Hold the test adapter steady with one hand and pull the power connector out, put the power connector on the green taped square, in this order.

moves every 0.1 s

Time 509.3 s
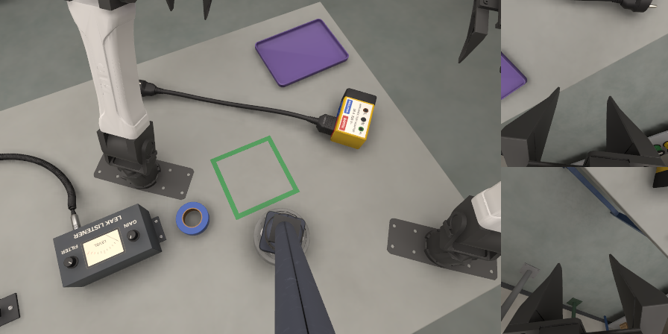C568 R612617347499600500404499527075 L469621386501600501403501525075

hold
R497500500 L504499496499498500500
R491499499499500500500 L510498490498495501500
R483499498498501501500 L519496481495489501500
R474498496496502501500 L529495470493483501500
R468499494495503501500 L536493462491477501500
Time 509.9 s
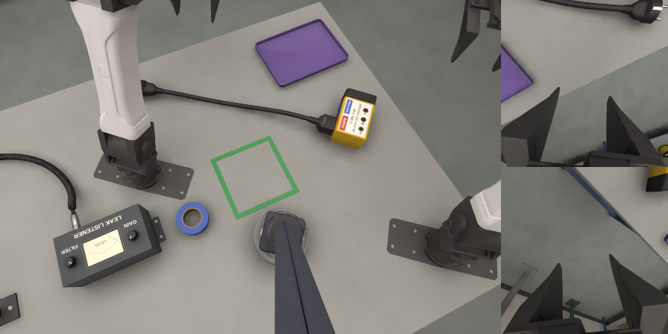C568 R608617347499600499403499525075 L475620382500600497402501519075

R465500493494504501500 L540493456489474501500
R463502492493505501500 L544494454488471500500
R461503493493505502500 L545494453488470500500
R460505493493505502500 L547494454488470499500
R459506492494505502500 L547494455488469499483
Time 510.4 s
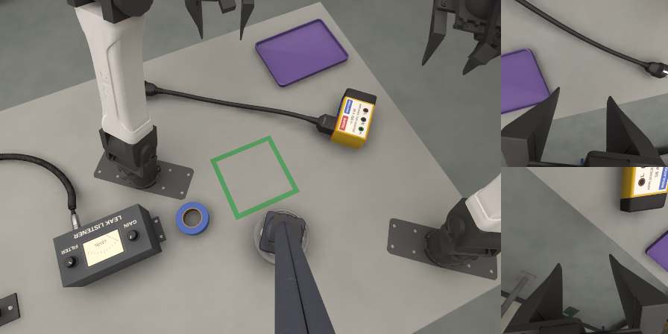C568 R594618346498600492404500526075 L490619365502599485400501492075

R460507492494505502500 L547495456488469498500
R460506492495506502500 L547496456488469497500
R460507493495506503500 L548498456488469496500
R459507493494506503500 L551501457489469495500
R460508494494506503500 L553504460490469494500
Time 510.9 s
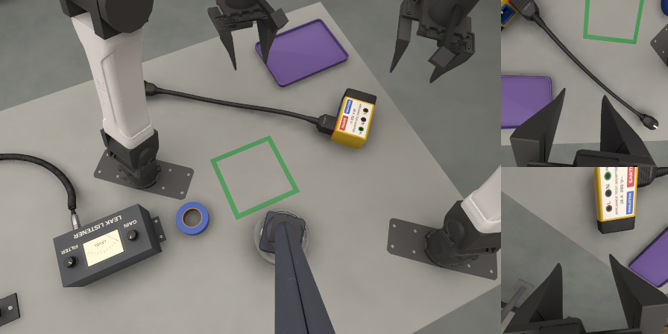C568 R580620344496599487404499529075 L505619348509596473407499463058

R461510494494505503500 L555506463491469493500
R461511494493505502500 L555508465492469492500
R461513495493505502500 L555509466492469491500
R463514496493505502500 L552511470493470491500
R468515498494505502500 L548512475493472491500
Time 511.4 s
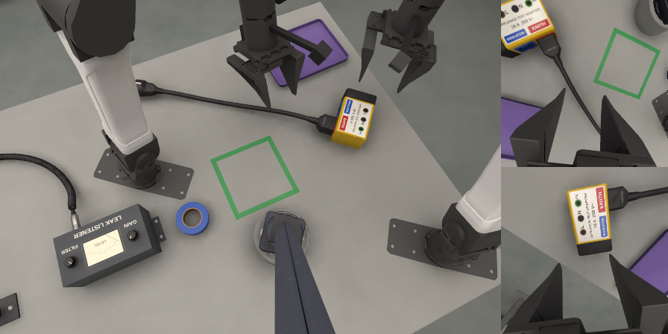C568 R567625342494598479405500531075 L520623331522592468422498438058

R474514500495505502500 L542511483495475491500
R480513501496504502500 L534509490496479492500
R485510502 L527505496
L519501501499489494500
hold
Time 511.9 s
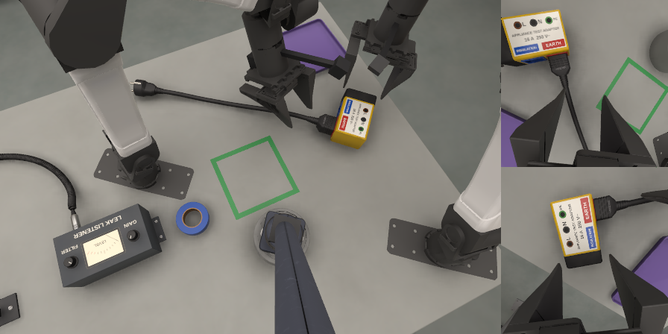C568 R561628341492596475406501533075 L528627326533589470435499424058

hold
R498502502
R502505502499501498500
R506510502497501496500
R506516501493500498500 L503498500
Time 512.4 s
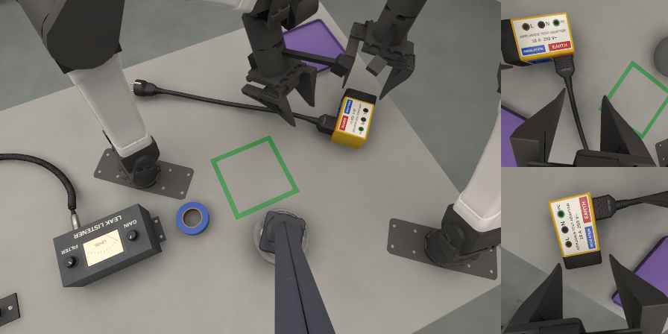C568 R562630342493596473406502534075 L529627327535589471436500423058

R504521499490499501500
R502524498489499503500
R499524497489498505500
R497521496490499506500
R496517496492499505500
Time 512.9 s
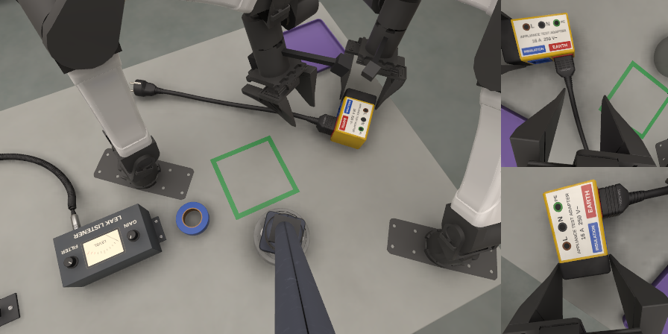C568 R563639341491592461406505533075 L530627327536589471436500423058

R497511497
R497506498497499503500
R498502500
R498501500499500502497
hold
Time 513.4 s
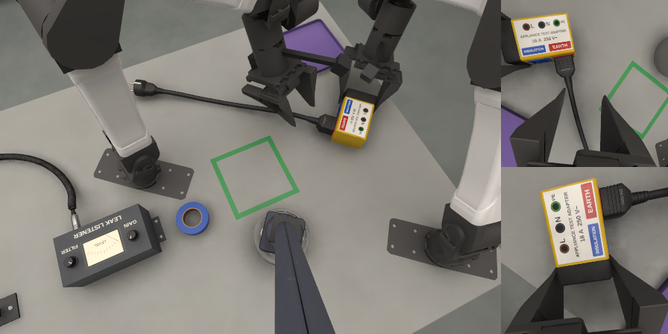C568 R562641341490590458405504532072 L530627327536589471436500423058

R499500500499500502497
hold
R499500500499500501497
hold
R499500499499499501497
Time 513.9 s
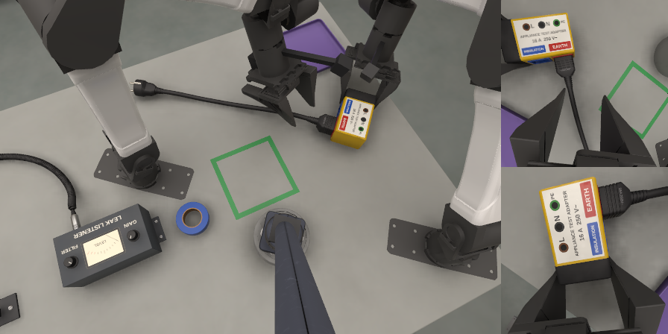C568 R562641341489590458406504533064 L530627327536589471436500423058

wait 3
R500500497498503501500 L504498500
R500501496496507500500 L507498501499499498500
R500504496495511501500 L510498501499499497500
R501507498495514502500 L512499502
R501507498495515502500 L514499502498499496500
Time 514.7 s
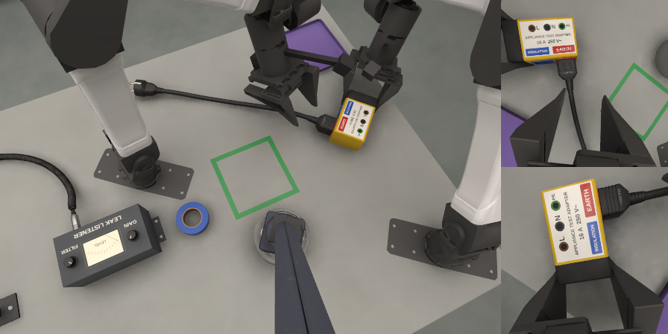C568 R563641339484588455409504541064 L531627327536588470437500423058

R502507498495516503500 L516499502
R502507498495516503500 L517498502498499496500
R502507497495516503500 L519498503498498496500
R502507498496514503500 L520498503498498495500
R502508498497513503500 L520499504498498495500
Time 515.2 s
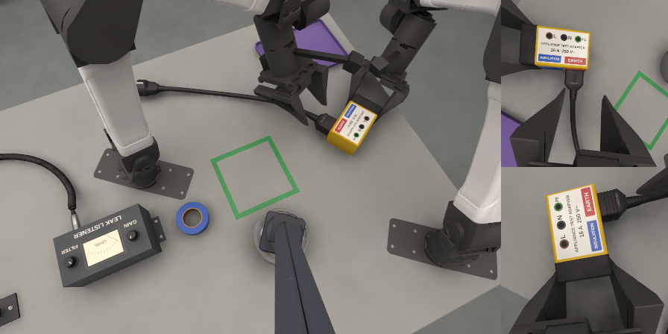C568 R563641336471582450417505556064 L536628327539587469437501422058

R503508500499511503500 L518499504
R503508501500509502500 L515498503498499496500
L511498502
R502508505
L505498500
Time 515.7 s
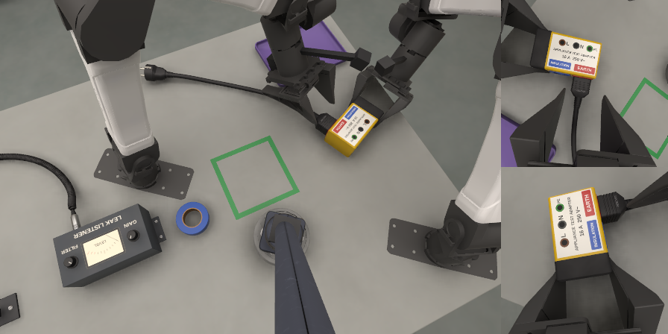C568 R563641334462577450424504565065 L540628328542585469438502422058

hold
R502508506504500498500
hold
hold
hold
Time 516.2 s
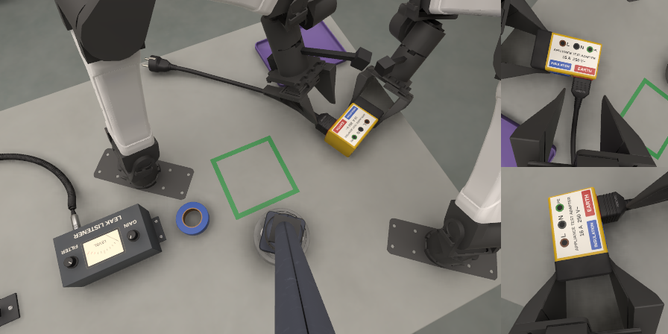C568 R563641334462577450424504565064 L540628328542585469438502422058

R502508506504500498490 L506507499500499500500
R502508506504500498490 L509516499500499501500
R502508506504500498490 L510525500
L509529501501499501500
L509527501
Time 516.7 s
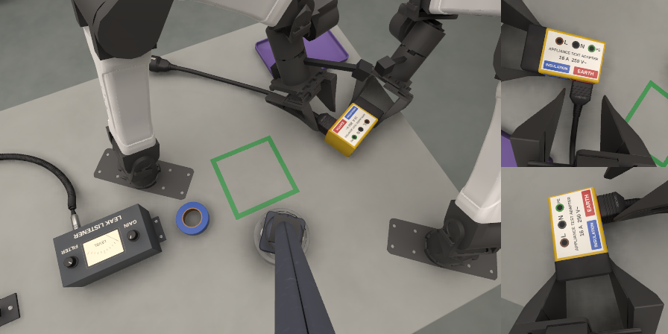C568 R563641334462577450424504565064 L542635327540586467437499422058

L509523501
L508515501
hold
hold
L503502503
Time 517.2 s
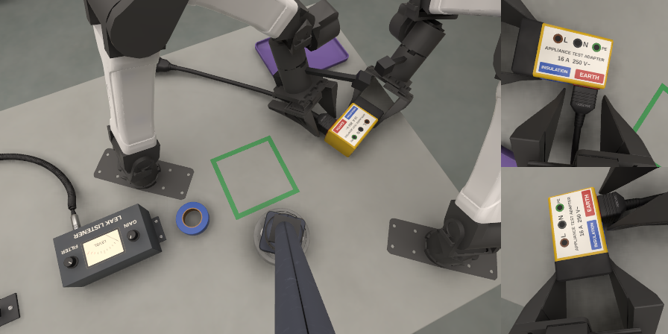C568 R563641334462577450424504565064 L544639327541585468437501422058

hold
L502503501
L502503501501499501460
L502503501501499501460
L502503501501498501460
L501502501501498500467
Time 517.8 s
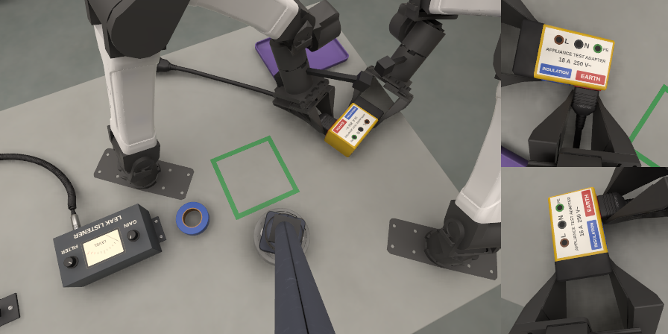C568 R563641334462577450424504565064 L544639327541586469437502422033

hold
hold
R512521511509496493500 L494505508502500503500
R521532513512491488500 L487507515504501506500
R531535509512486484500 L479512523507502509500
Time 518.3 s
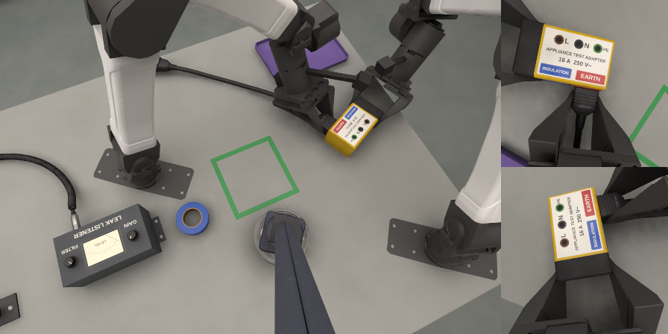C568 R563641334462578450424504565064 L544639327542585469438502422033

R540534502510481481500 L473517528509501513500
R551530492507475478500 L469521533510493518500
R560526485503470476500 L467526538510485523500
R562525483 L469526538510481524500
R562525483503467477500 L471526536511482523500
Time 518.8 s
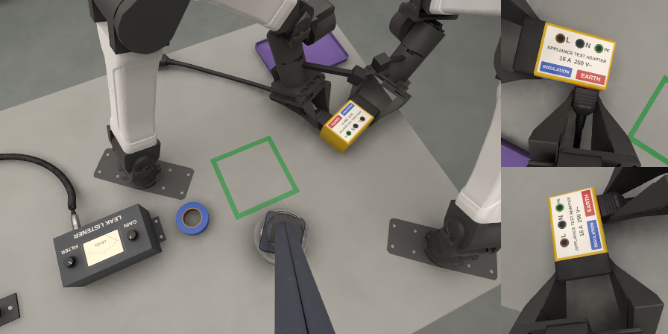C568 R563642335460578451427506568064 L541640331539587468436500423033

R567525482504460478500 L471524525514497518500
R573526481506454479500 L470522516518511512500
R574526481506452479500 L470522513519516511500
R574526482 L470522514518514511500
R569526483505459478500 L471523522514498517500
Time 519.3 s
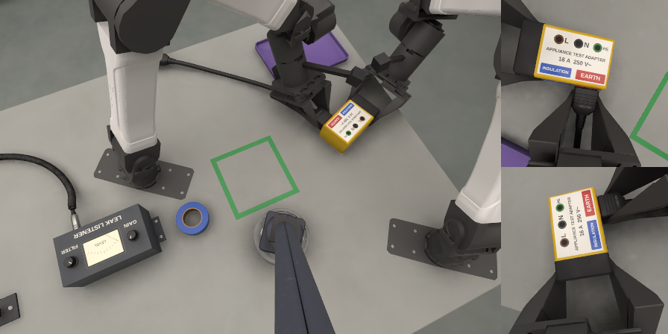C568 R563642335461578451427506568064 L541640331539587469434503425033

R563526484503466477500 L472525531509481523500
R561525485503468477500 L472525534508476524500
R562525484 L472525533509478524500
R567526483505461478500 L471523525514495518500
R573526482506454479500 L469522517518511512500
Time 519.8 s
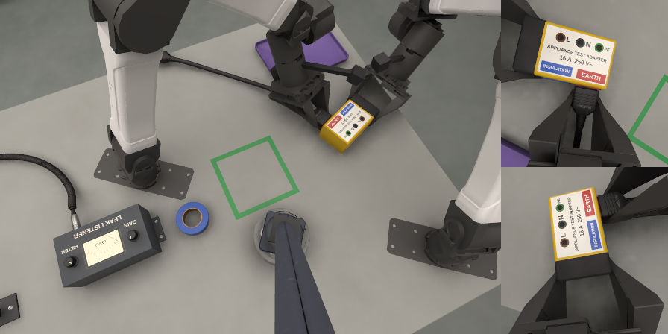C568 R563642335461578451427506568064 L540640331538587468437500423033

R574527482506452479500 L469522514519516510500
R574527482506453479500 L468522515518514511500
R568526483505460478500 L469523523513497517500
R563526484504467477500 L471525531509481523500
R561525484504470477500 L472525534508477524500
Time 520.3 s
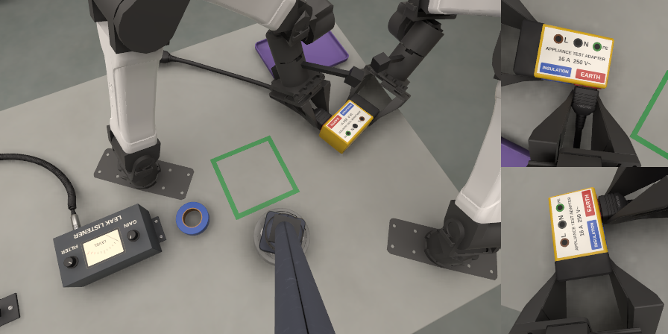C568 R563642335461578450426506567064 L540640331539586468434503425033

R560526485
R563527486506464479500 L474522524513495517500
R566528486508458480500 L474519514516511511500
R568529486508456480500 L474518511518516509500
R569529486 L474518510517517508500
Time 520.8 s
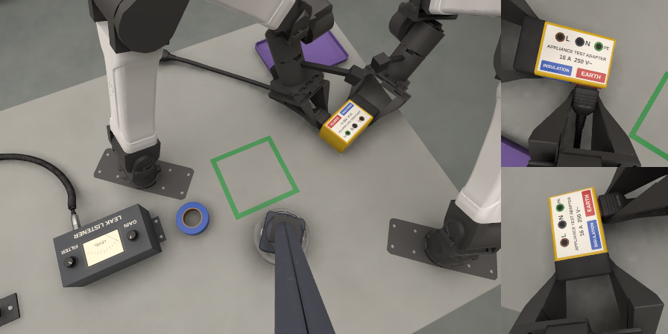C568 R562642335461578451427506568064 L540640332539587469434503425033

R570529486508456480500
L473518510515512510500
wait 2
R568528484506462479500 L476522519511494517500
R566527483505466478500 L478524525508479523500
R565526483504468478500 L479525528507474525500
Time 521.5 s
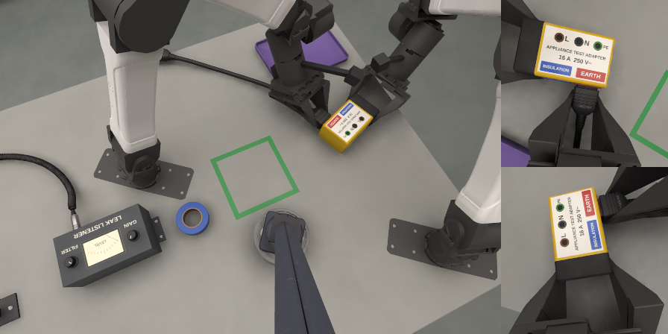C568 R563642335461578451427506568064 L540640331538587468434502425033

L479525528508477523500
R567527484506462479500 L479522519512494516500
R569528485508457480500 L478519509515510510500
R571529485509455480500 L478518506516515508500
R570529485
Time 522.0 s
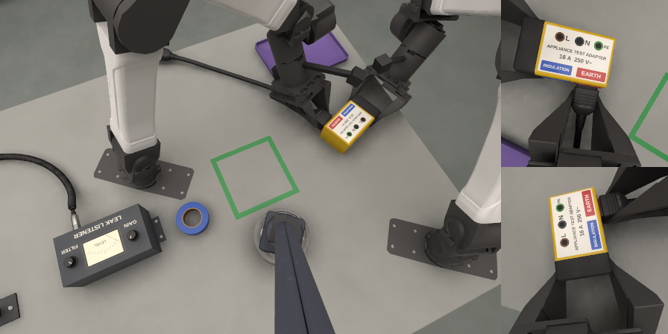C568 R563642335460578451426505568064 L541640330539587469433503426033

R562529488508464479500 L479519516511498514500
R555530492506473478500 L481520524506482519500
R552530493506476478500 L481521527505477520500
hold
R556531493508469479500 L481518517510495513500
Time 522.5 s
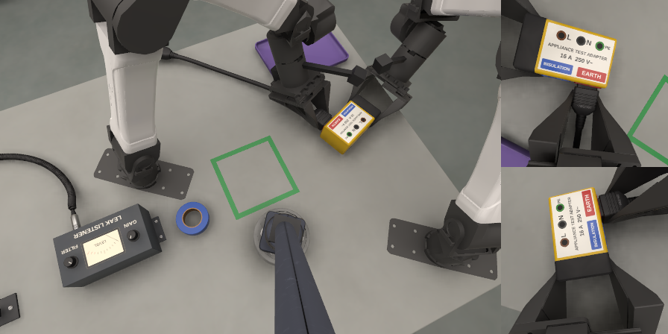C568 R563642335460578451427506568064 L541640331538587469437500423033

R559532493510463481500 L481515508513511507500
R561532492511461481500 L480515505514516505500
R561532492
R556532495511467481500 L482516512509501511500
R550532497510474481500 L484517520505486515500
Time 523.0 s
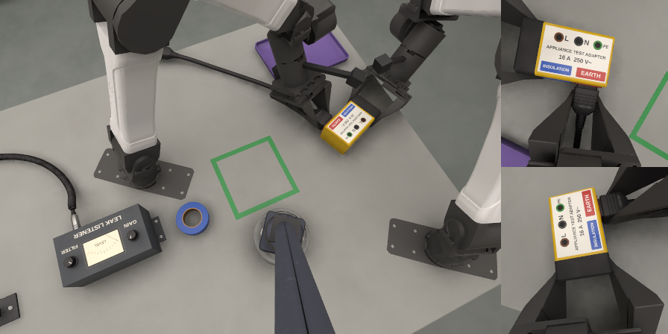C568 R563642335460578451426505568064 L541639331539587469433504426033

R549531497510475481500 L484518522504482517500
L484518522504483516500
R550532497510473481500 L482516516508496511500
R552532498511471481500 L480513510511508507500
R552532497511470481500 L480513508512512505500
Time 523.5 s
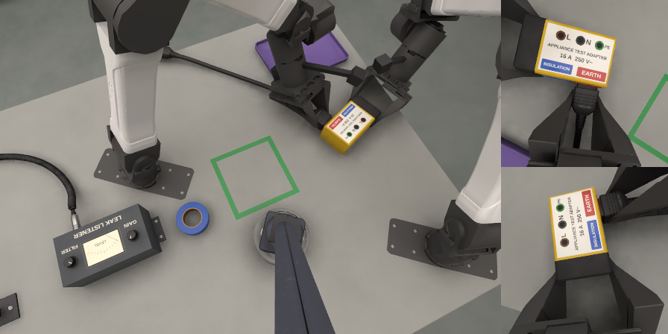C568 R563642335460578452427505568064 L541640331539587469435501424033

L480513508512511506500
R552532496510471481500 L480514512509503509500
R551532497510472481500 L480515517507496512500
L480515518507494513500
hold
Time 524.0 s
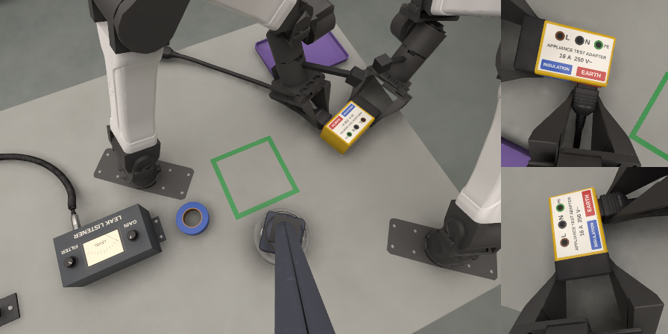C568 R563642335460578452427505569064 L541640331539587469434503425033

hold
R554530492507471480500 L480518521508488517500
R557528488505470478500 L480521525508482520500
R557527487505471478500 L480523527507479522500
R557528487 L480523527508482520500
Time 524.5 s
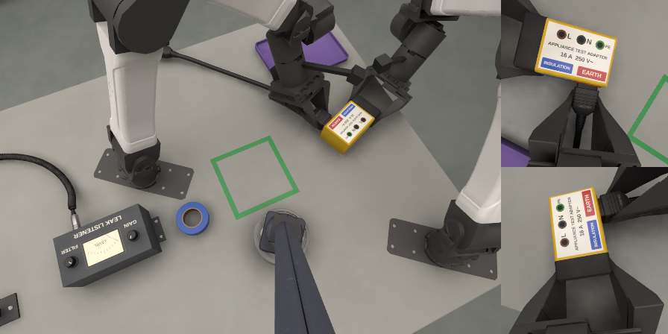C568 R563642335460578451427506568064 L540640331538587468436500423033

R560528488507467479500 L479521519512497515500
R564529488508462479500 L478518510515511509500
R564529488509461480500 L477517507516516507500
L477517507
R561529490508465480500 L479518515510498513500
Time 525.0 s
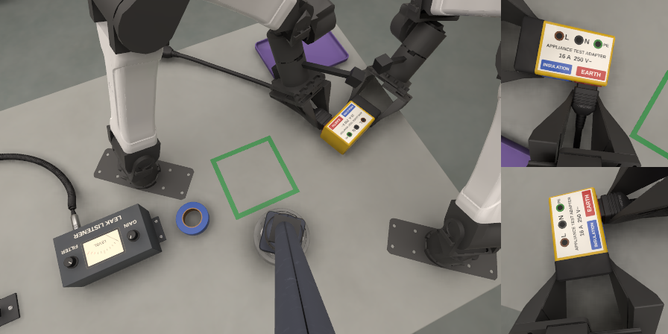C568 R563642334460578451427506568064 L541640331539587469432504426033

R557529492508469479500 L480519524506483518500
R556529492508470479500 L480519527505478520500
R555530492 L480519527
R556530492508468479500 L479519523509490516500
R557530492508467480500 L478518518511499512500
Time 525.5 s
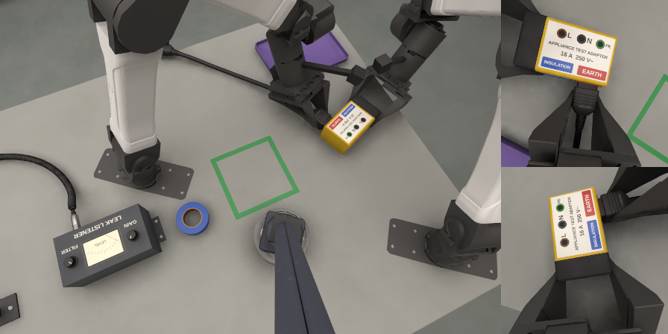C568 R563642335460578451427506568064 L540640331538587469437500423033

L478517517512501511500
R558530491
hold
hold
hold
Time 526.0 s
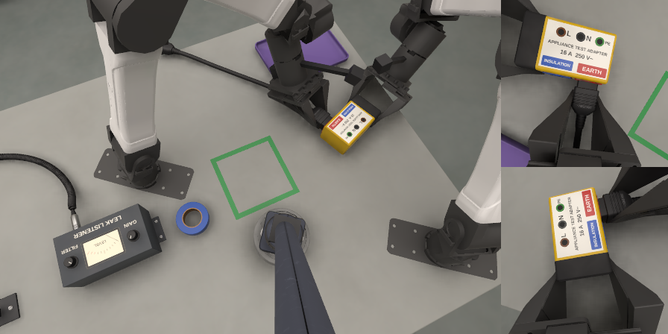C568 R563642335460578451427506568064 L540639332538587469435502424033

L479518516
hold
hold
R554531494510468481500 L482516510511505509500
R551532497511469481500 L485514504511510506500
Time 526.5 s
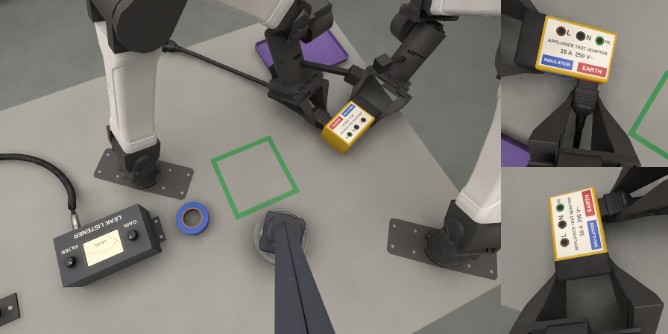C568 R563642335460578451427506568064 L540640332539587469435502424033

L485513503512512505500
R551532497511470482500 L485513503510510506500
R549532498510474482500 L486515510506496511500
R546532500510477482500 L488516518502482516500
R545532500510478482500 L488517521501478517500
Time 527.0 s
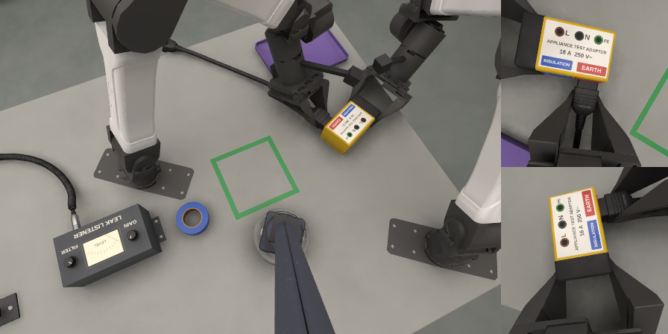C568 R563642335460578451427505568064 L540640331538587469434502425033

L488516521
R545533499510476482500 L487515517506491512500
R546533499511475482500 L485515513509501508500
R547533499511474482500 L485514512510503507500
hold
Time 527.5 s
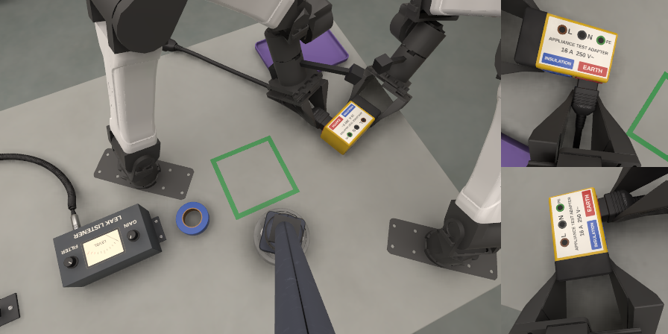C568 R563642335460578451427505568064 L540640332538587469436501423033

L485514511
hold
hold
R550532497510473481500 L482516516507496511500
R552532496510471481500 L479516520507494513500
R552532495 L478516520507495512500
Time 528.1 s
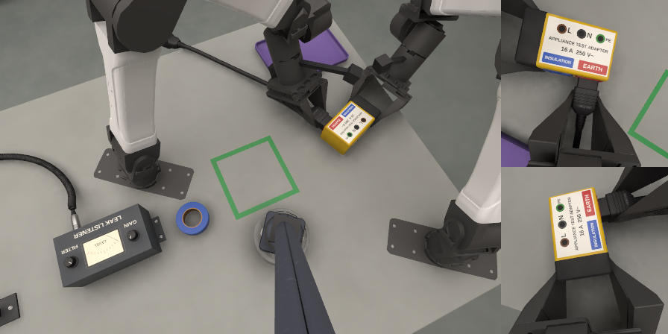C568 R563642335460578451427505568064 L539640332538587469435501424033

R551532496510472481500 L479514518507498509500
R546533501511475482500 L485509511506499505500
R533535511512485483500 L496498498500501498500
R520530517511494487500 L503492491497501494500
R509524520510499491500 L507489488495501493500
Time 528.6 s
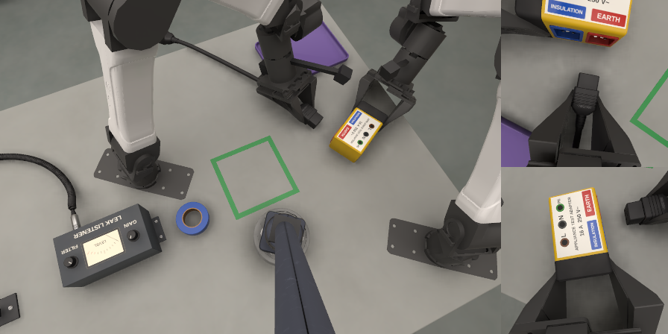C568 R565641332465577447420505560064 L535642335534590473437501422033

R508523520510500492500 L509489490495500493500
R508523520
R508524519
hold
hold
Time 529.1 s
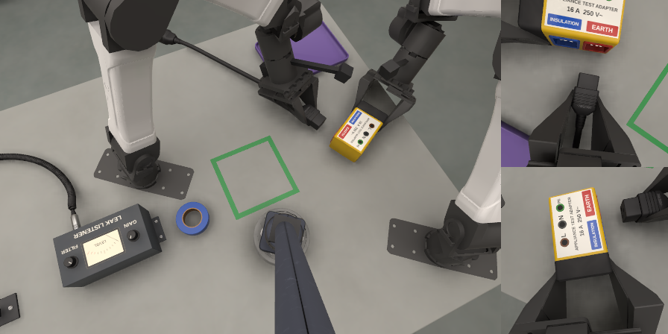C568 R565641332464577447420505560064 L536641333538588470437501422033

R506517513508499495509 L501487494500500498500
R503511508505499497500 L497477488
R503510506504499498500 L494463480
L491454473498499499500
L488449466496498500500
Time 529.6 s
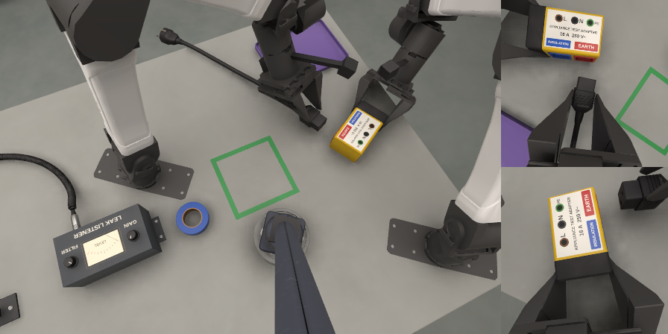C568 R565641332464576446420505560064 L536629329541587472436506423034

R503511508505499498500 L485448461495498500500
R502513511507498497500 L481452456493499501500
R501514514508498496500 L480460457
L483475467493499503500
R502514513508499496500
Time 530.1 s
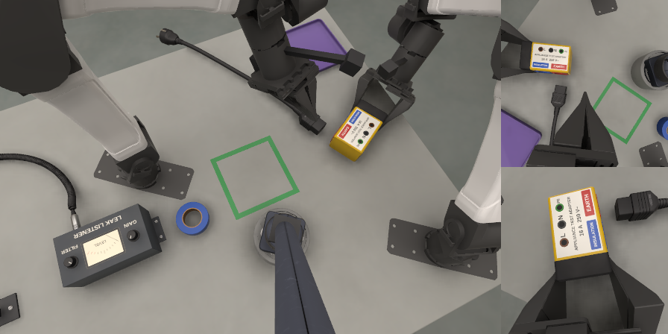C568 R565641333466577446419505559065 L531613315544585469435506424000

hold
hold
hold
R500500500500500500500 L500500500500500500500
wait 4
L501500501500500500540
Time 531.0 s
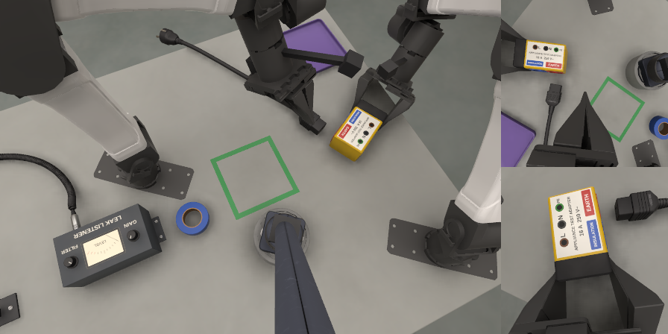C568 R565641332465577446419505559064 L530613314542585468436503423000

L504502509499501500540
L508505519499502500540
L513511530500503499522
L514518536
L511527536
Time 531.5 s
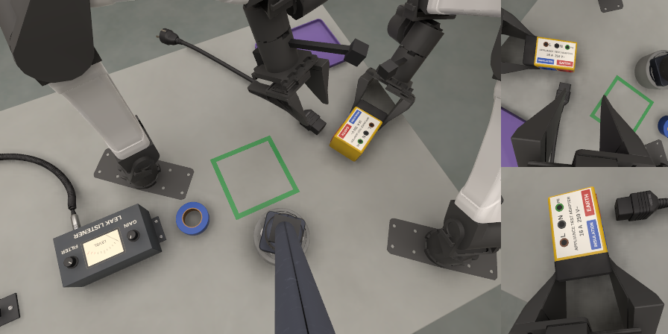C568 R565641332465577446419505559064 L533615321541585468437502423056

L508534533
L507542526501504497500
L510546518
L512546510500503496500
L514540503500501496500
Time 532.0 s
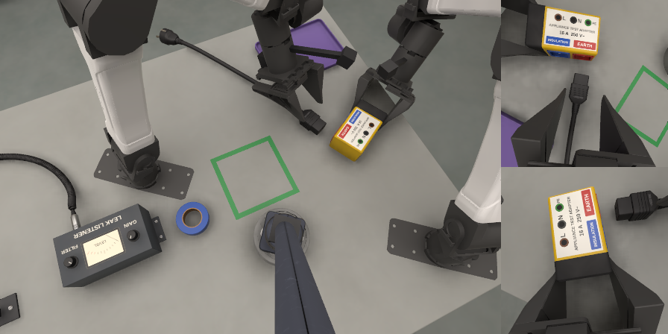C568 R565641332465577446419505559064 L535632331538586466435498424056

L514531500
L512522500
L510513501501500496500
hold
hold
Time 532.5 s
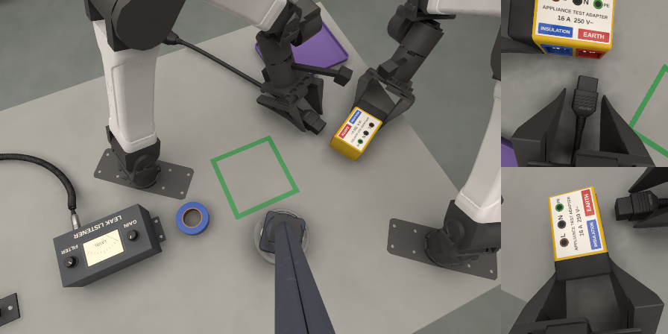C568 R565641332465577446419505559064 L537642331540585466434500424056

L504500500500500498460
L503500499499499499460
L502500499499499499460
L501500500499499499466
L501500500
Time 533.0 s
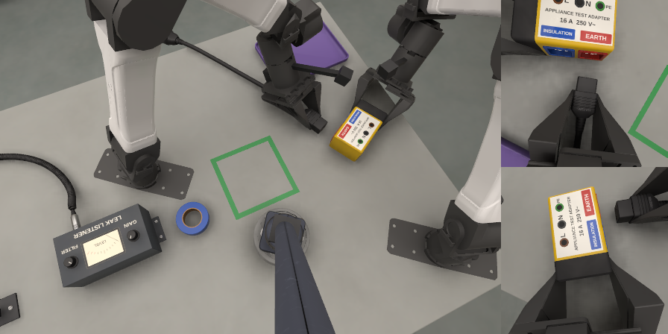C568 R565641332465577446419505559064 L538642331541585466434501424033

L501500500
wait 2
R502506504503499499500 L499489496500500500500
R503509506504499498500 L497477492501500499500
R503510506 L493461484
R503510507505499498500 L488450476500499500500
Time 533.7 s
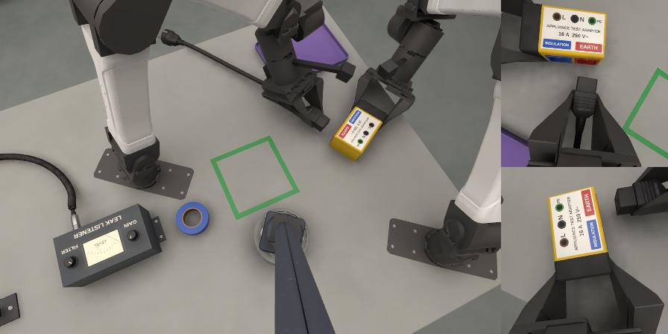C568 R565641332465577446419505559064 L538634329544584468434505425033

R502511510507498497500 L485448468498498502500
R501512514509497495500 L484449462
R500512517511495494500 L482453457495497504500
R499512519513493493500 L479456455494497504500
R499512520514492493500 L470459455494499504500
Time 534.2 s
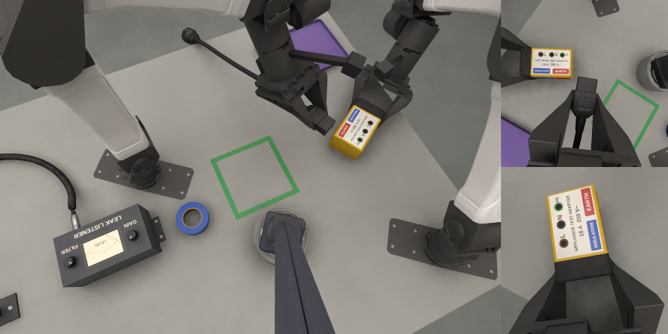C568 R564641334470580448417505555064 L533614315546583467433507426033

R498511520514491493500 L462463456493500503500
R499511520515490493500 L451474459493501503500
R499510520515490494500 L442487462492499503500
R499510520515490494500 L438507469492497502500
R499509521515490494500 L441526477493495502500
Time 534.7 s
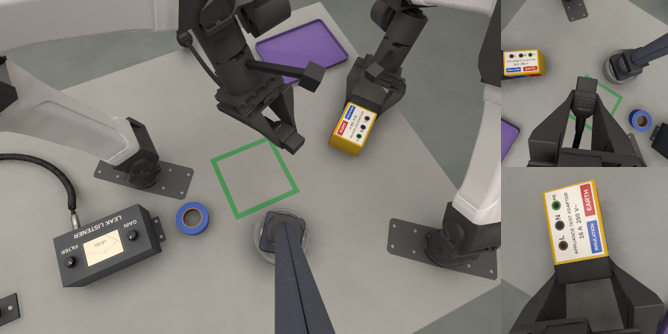C568 R563642337479586453412505547064 L518606304546581465433506426033

R499508521515491495500 L455545483
R499508520514492495500 L473556487497498501500
R500506516510493496500 L492560489500502500500
R501505513507494497500 L506559493503505498500
R502505510 L515553498505505497500
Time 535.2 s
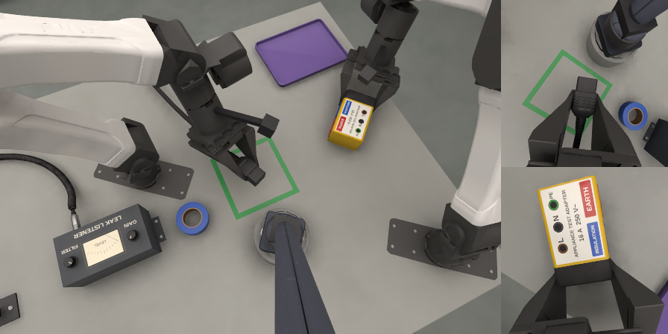C568 R561642340488591459408504538064 L503630296538583460434494425033

R503505506503497498500 L518545503506505496500
L518535505507503495500
L515525505506502495500
L512514505
L510506504504501495500
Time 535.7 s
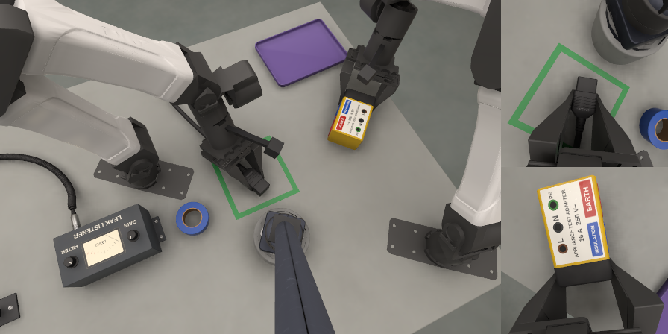C568 R561642340488591460407505537064 L506641296537584460430497428033

R500500500500500500500 L497500500500499502500
L495500500500499503500
hold
L495501499
hold
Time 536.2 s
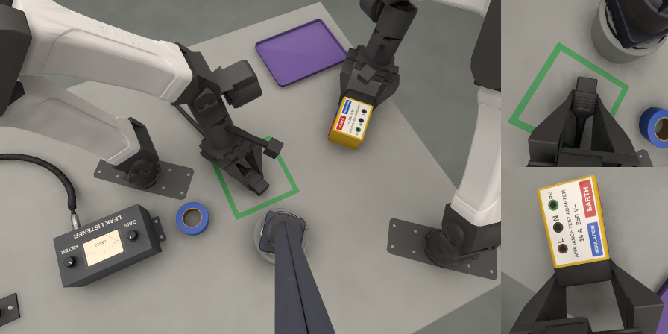C568 R561642340488591459407504538064 L506641296537584460430497428033

hold
L502500497500501501500
L505500493499502500500
L506499491499503500500
R501501500500500500511 L505499491498503499525
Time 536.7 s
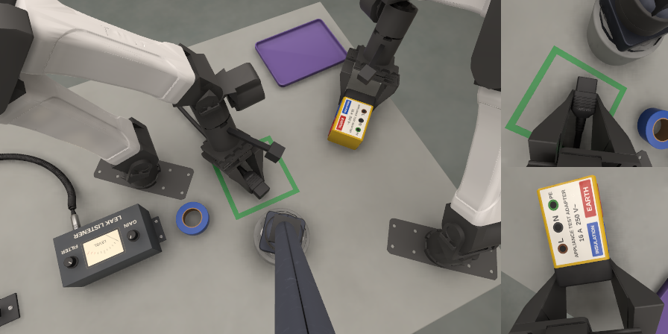C568 R561642340488591459407504538064 L506641294535584459428496431033

L504499494
hold
hold
R500500500 L502497499
R501496500500500499500 L500493498499499500500
R502490499500500498500 L498487498498499502500
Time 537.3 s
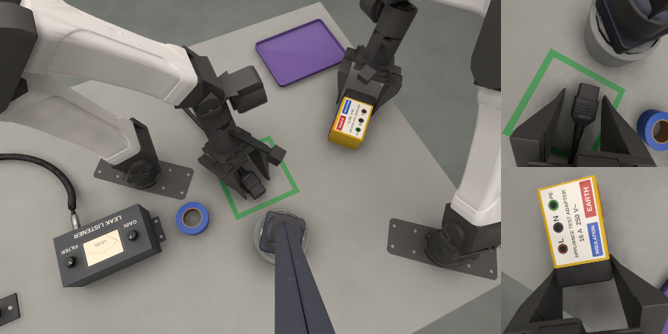C568 R561642340488591459407504538075 L507641293535584458427496432058

R502482499503500496500 L497479499
R503475498506500494500 L496473501499498503500
R505466497510500493500 L495467503500499504500
R507462497512501492500 L494462505500500504500
R509460494514501491500 L494462508
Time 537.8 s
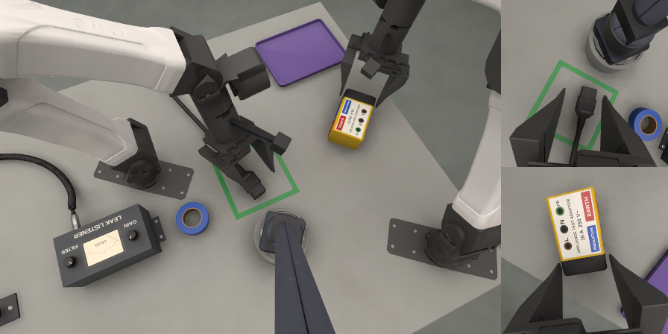C568 R562633341491594468407504537075 L509630294538583459428499431058

R511460492514501490500 L494464511499501505500
R512465490512501491500 L494471512
R512471491509501492500 L495479513
R510481493 L494487508498502504500
R507489496503501496500
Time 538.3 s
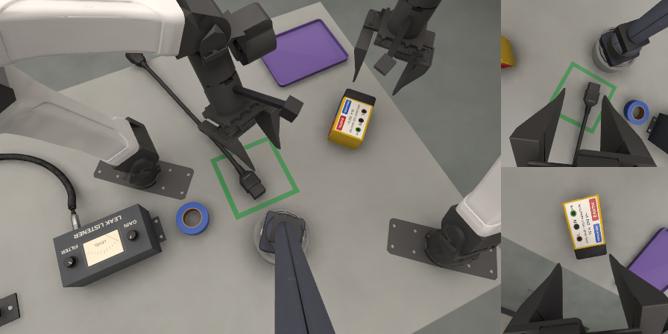C568 R564621338499599484408505538075 L510618301537584460429498430058

R504495497
hold
hold
hold
hold
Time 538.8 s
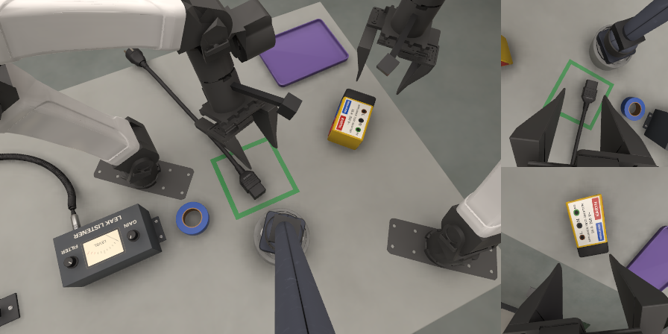C568 R565620338500599485408506538075 L509618301534585459428496431058

hold
hold
hold
hold
hold
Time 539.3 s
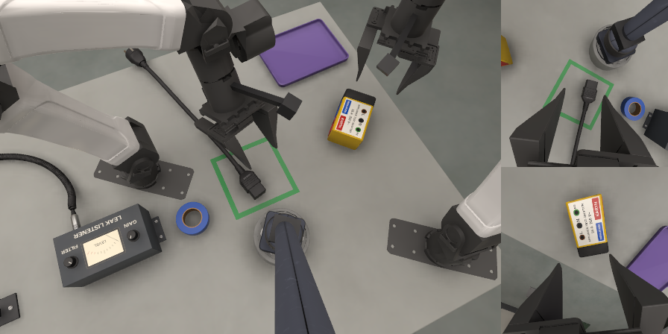C568 R565620338500599485408506538075 L508618301534585459428496431058

done
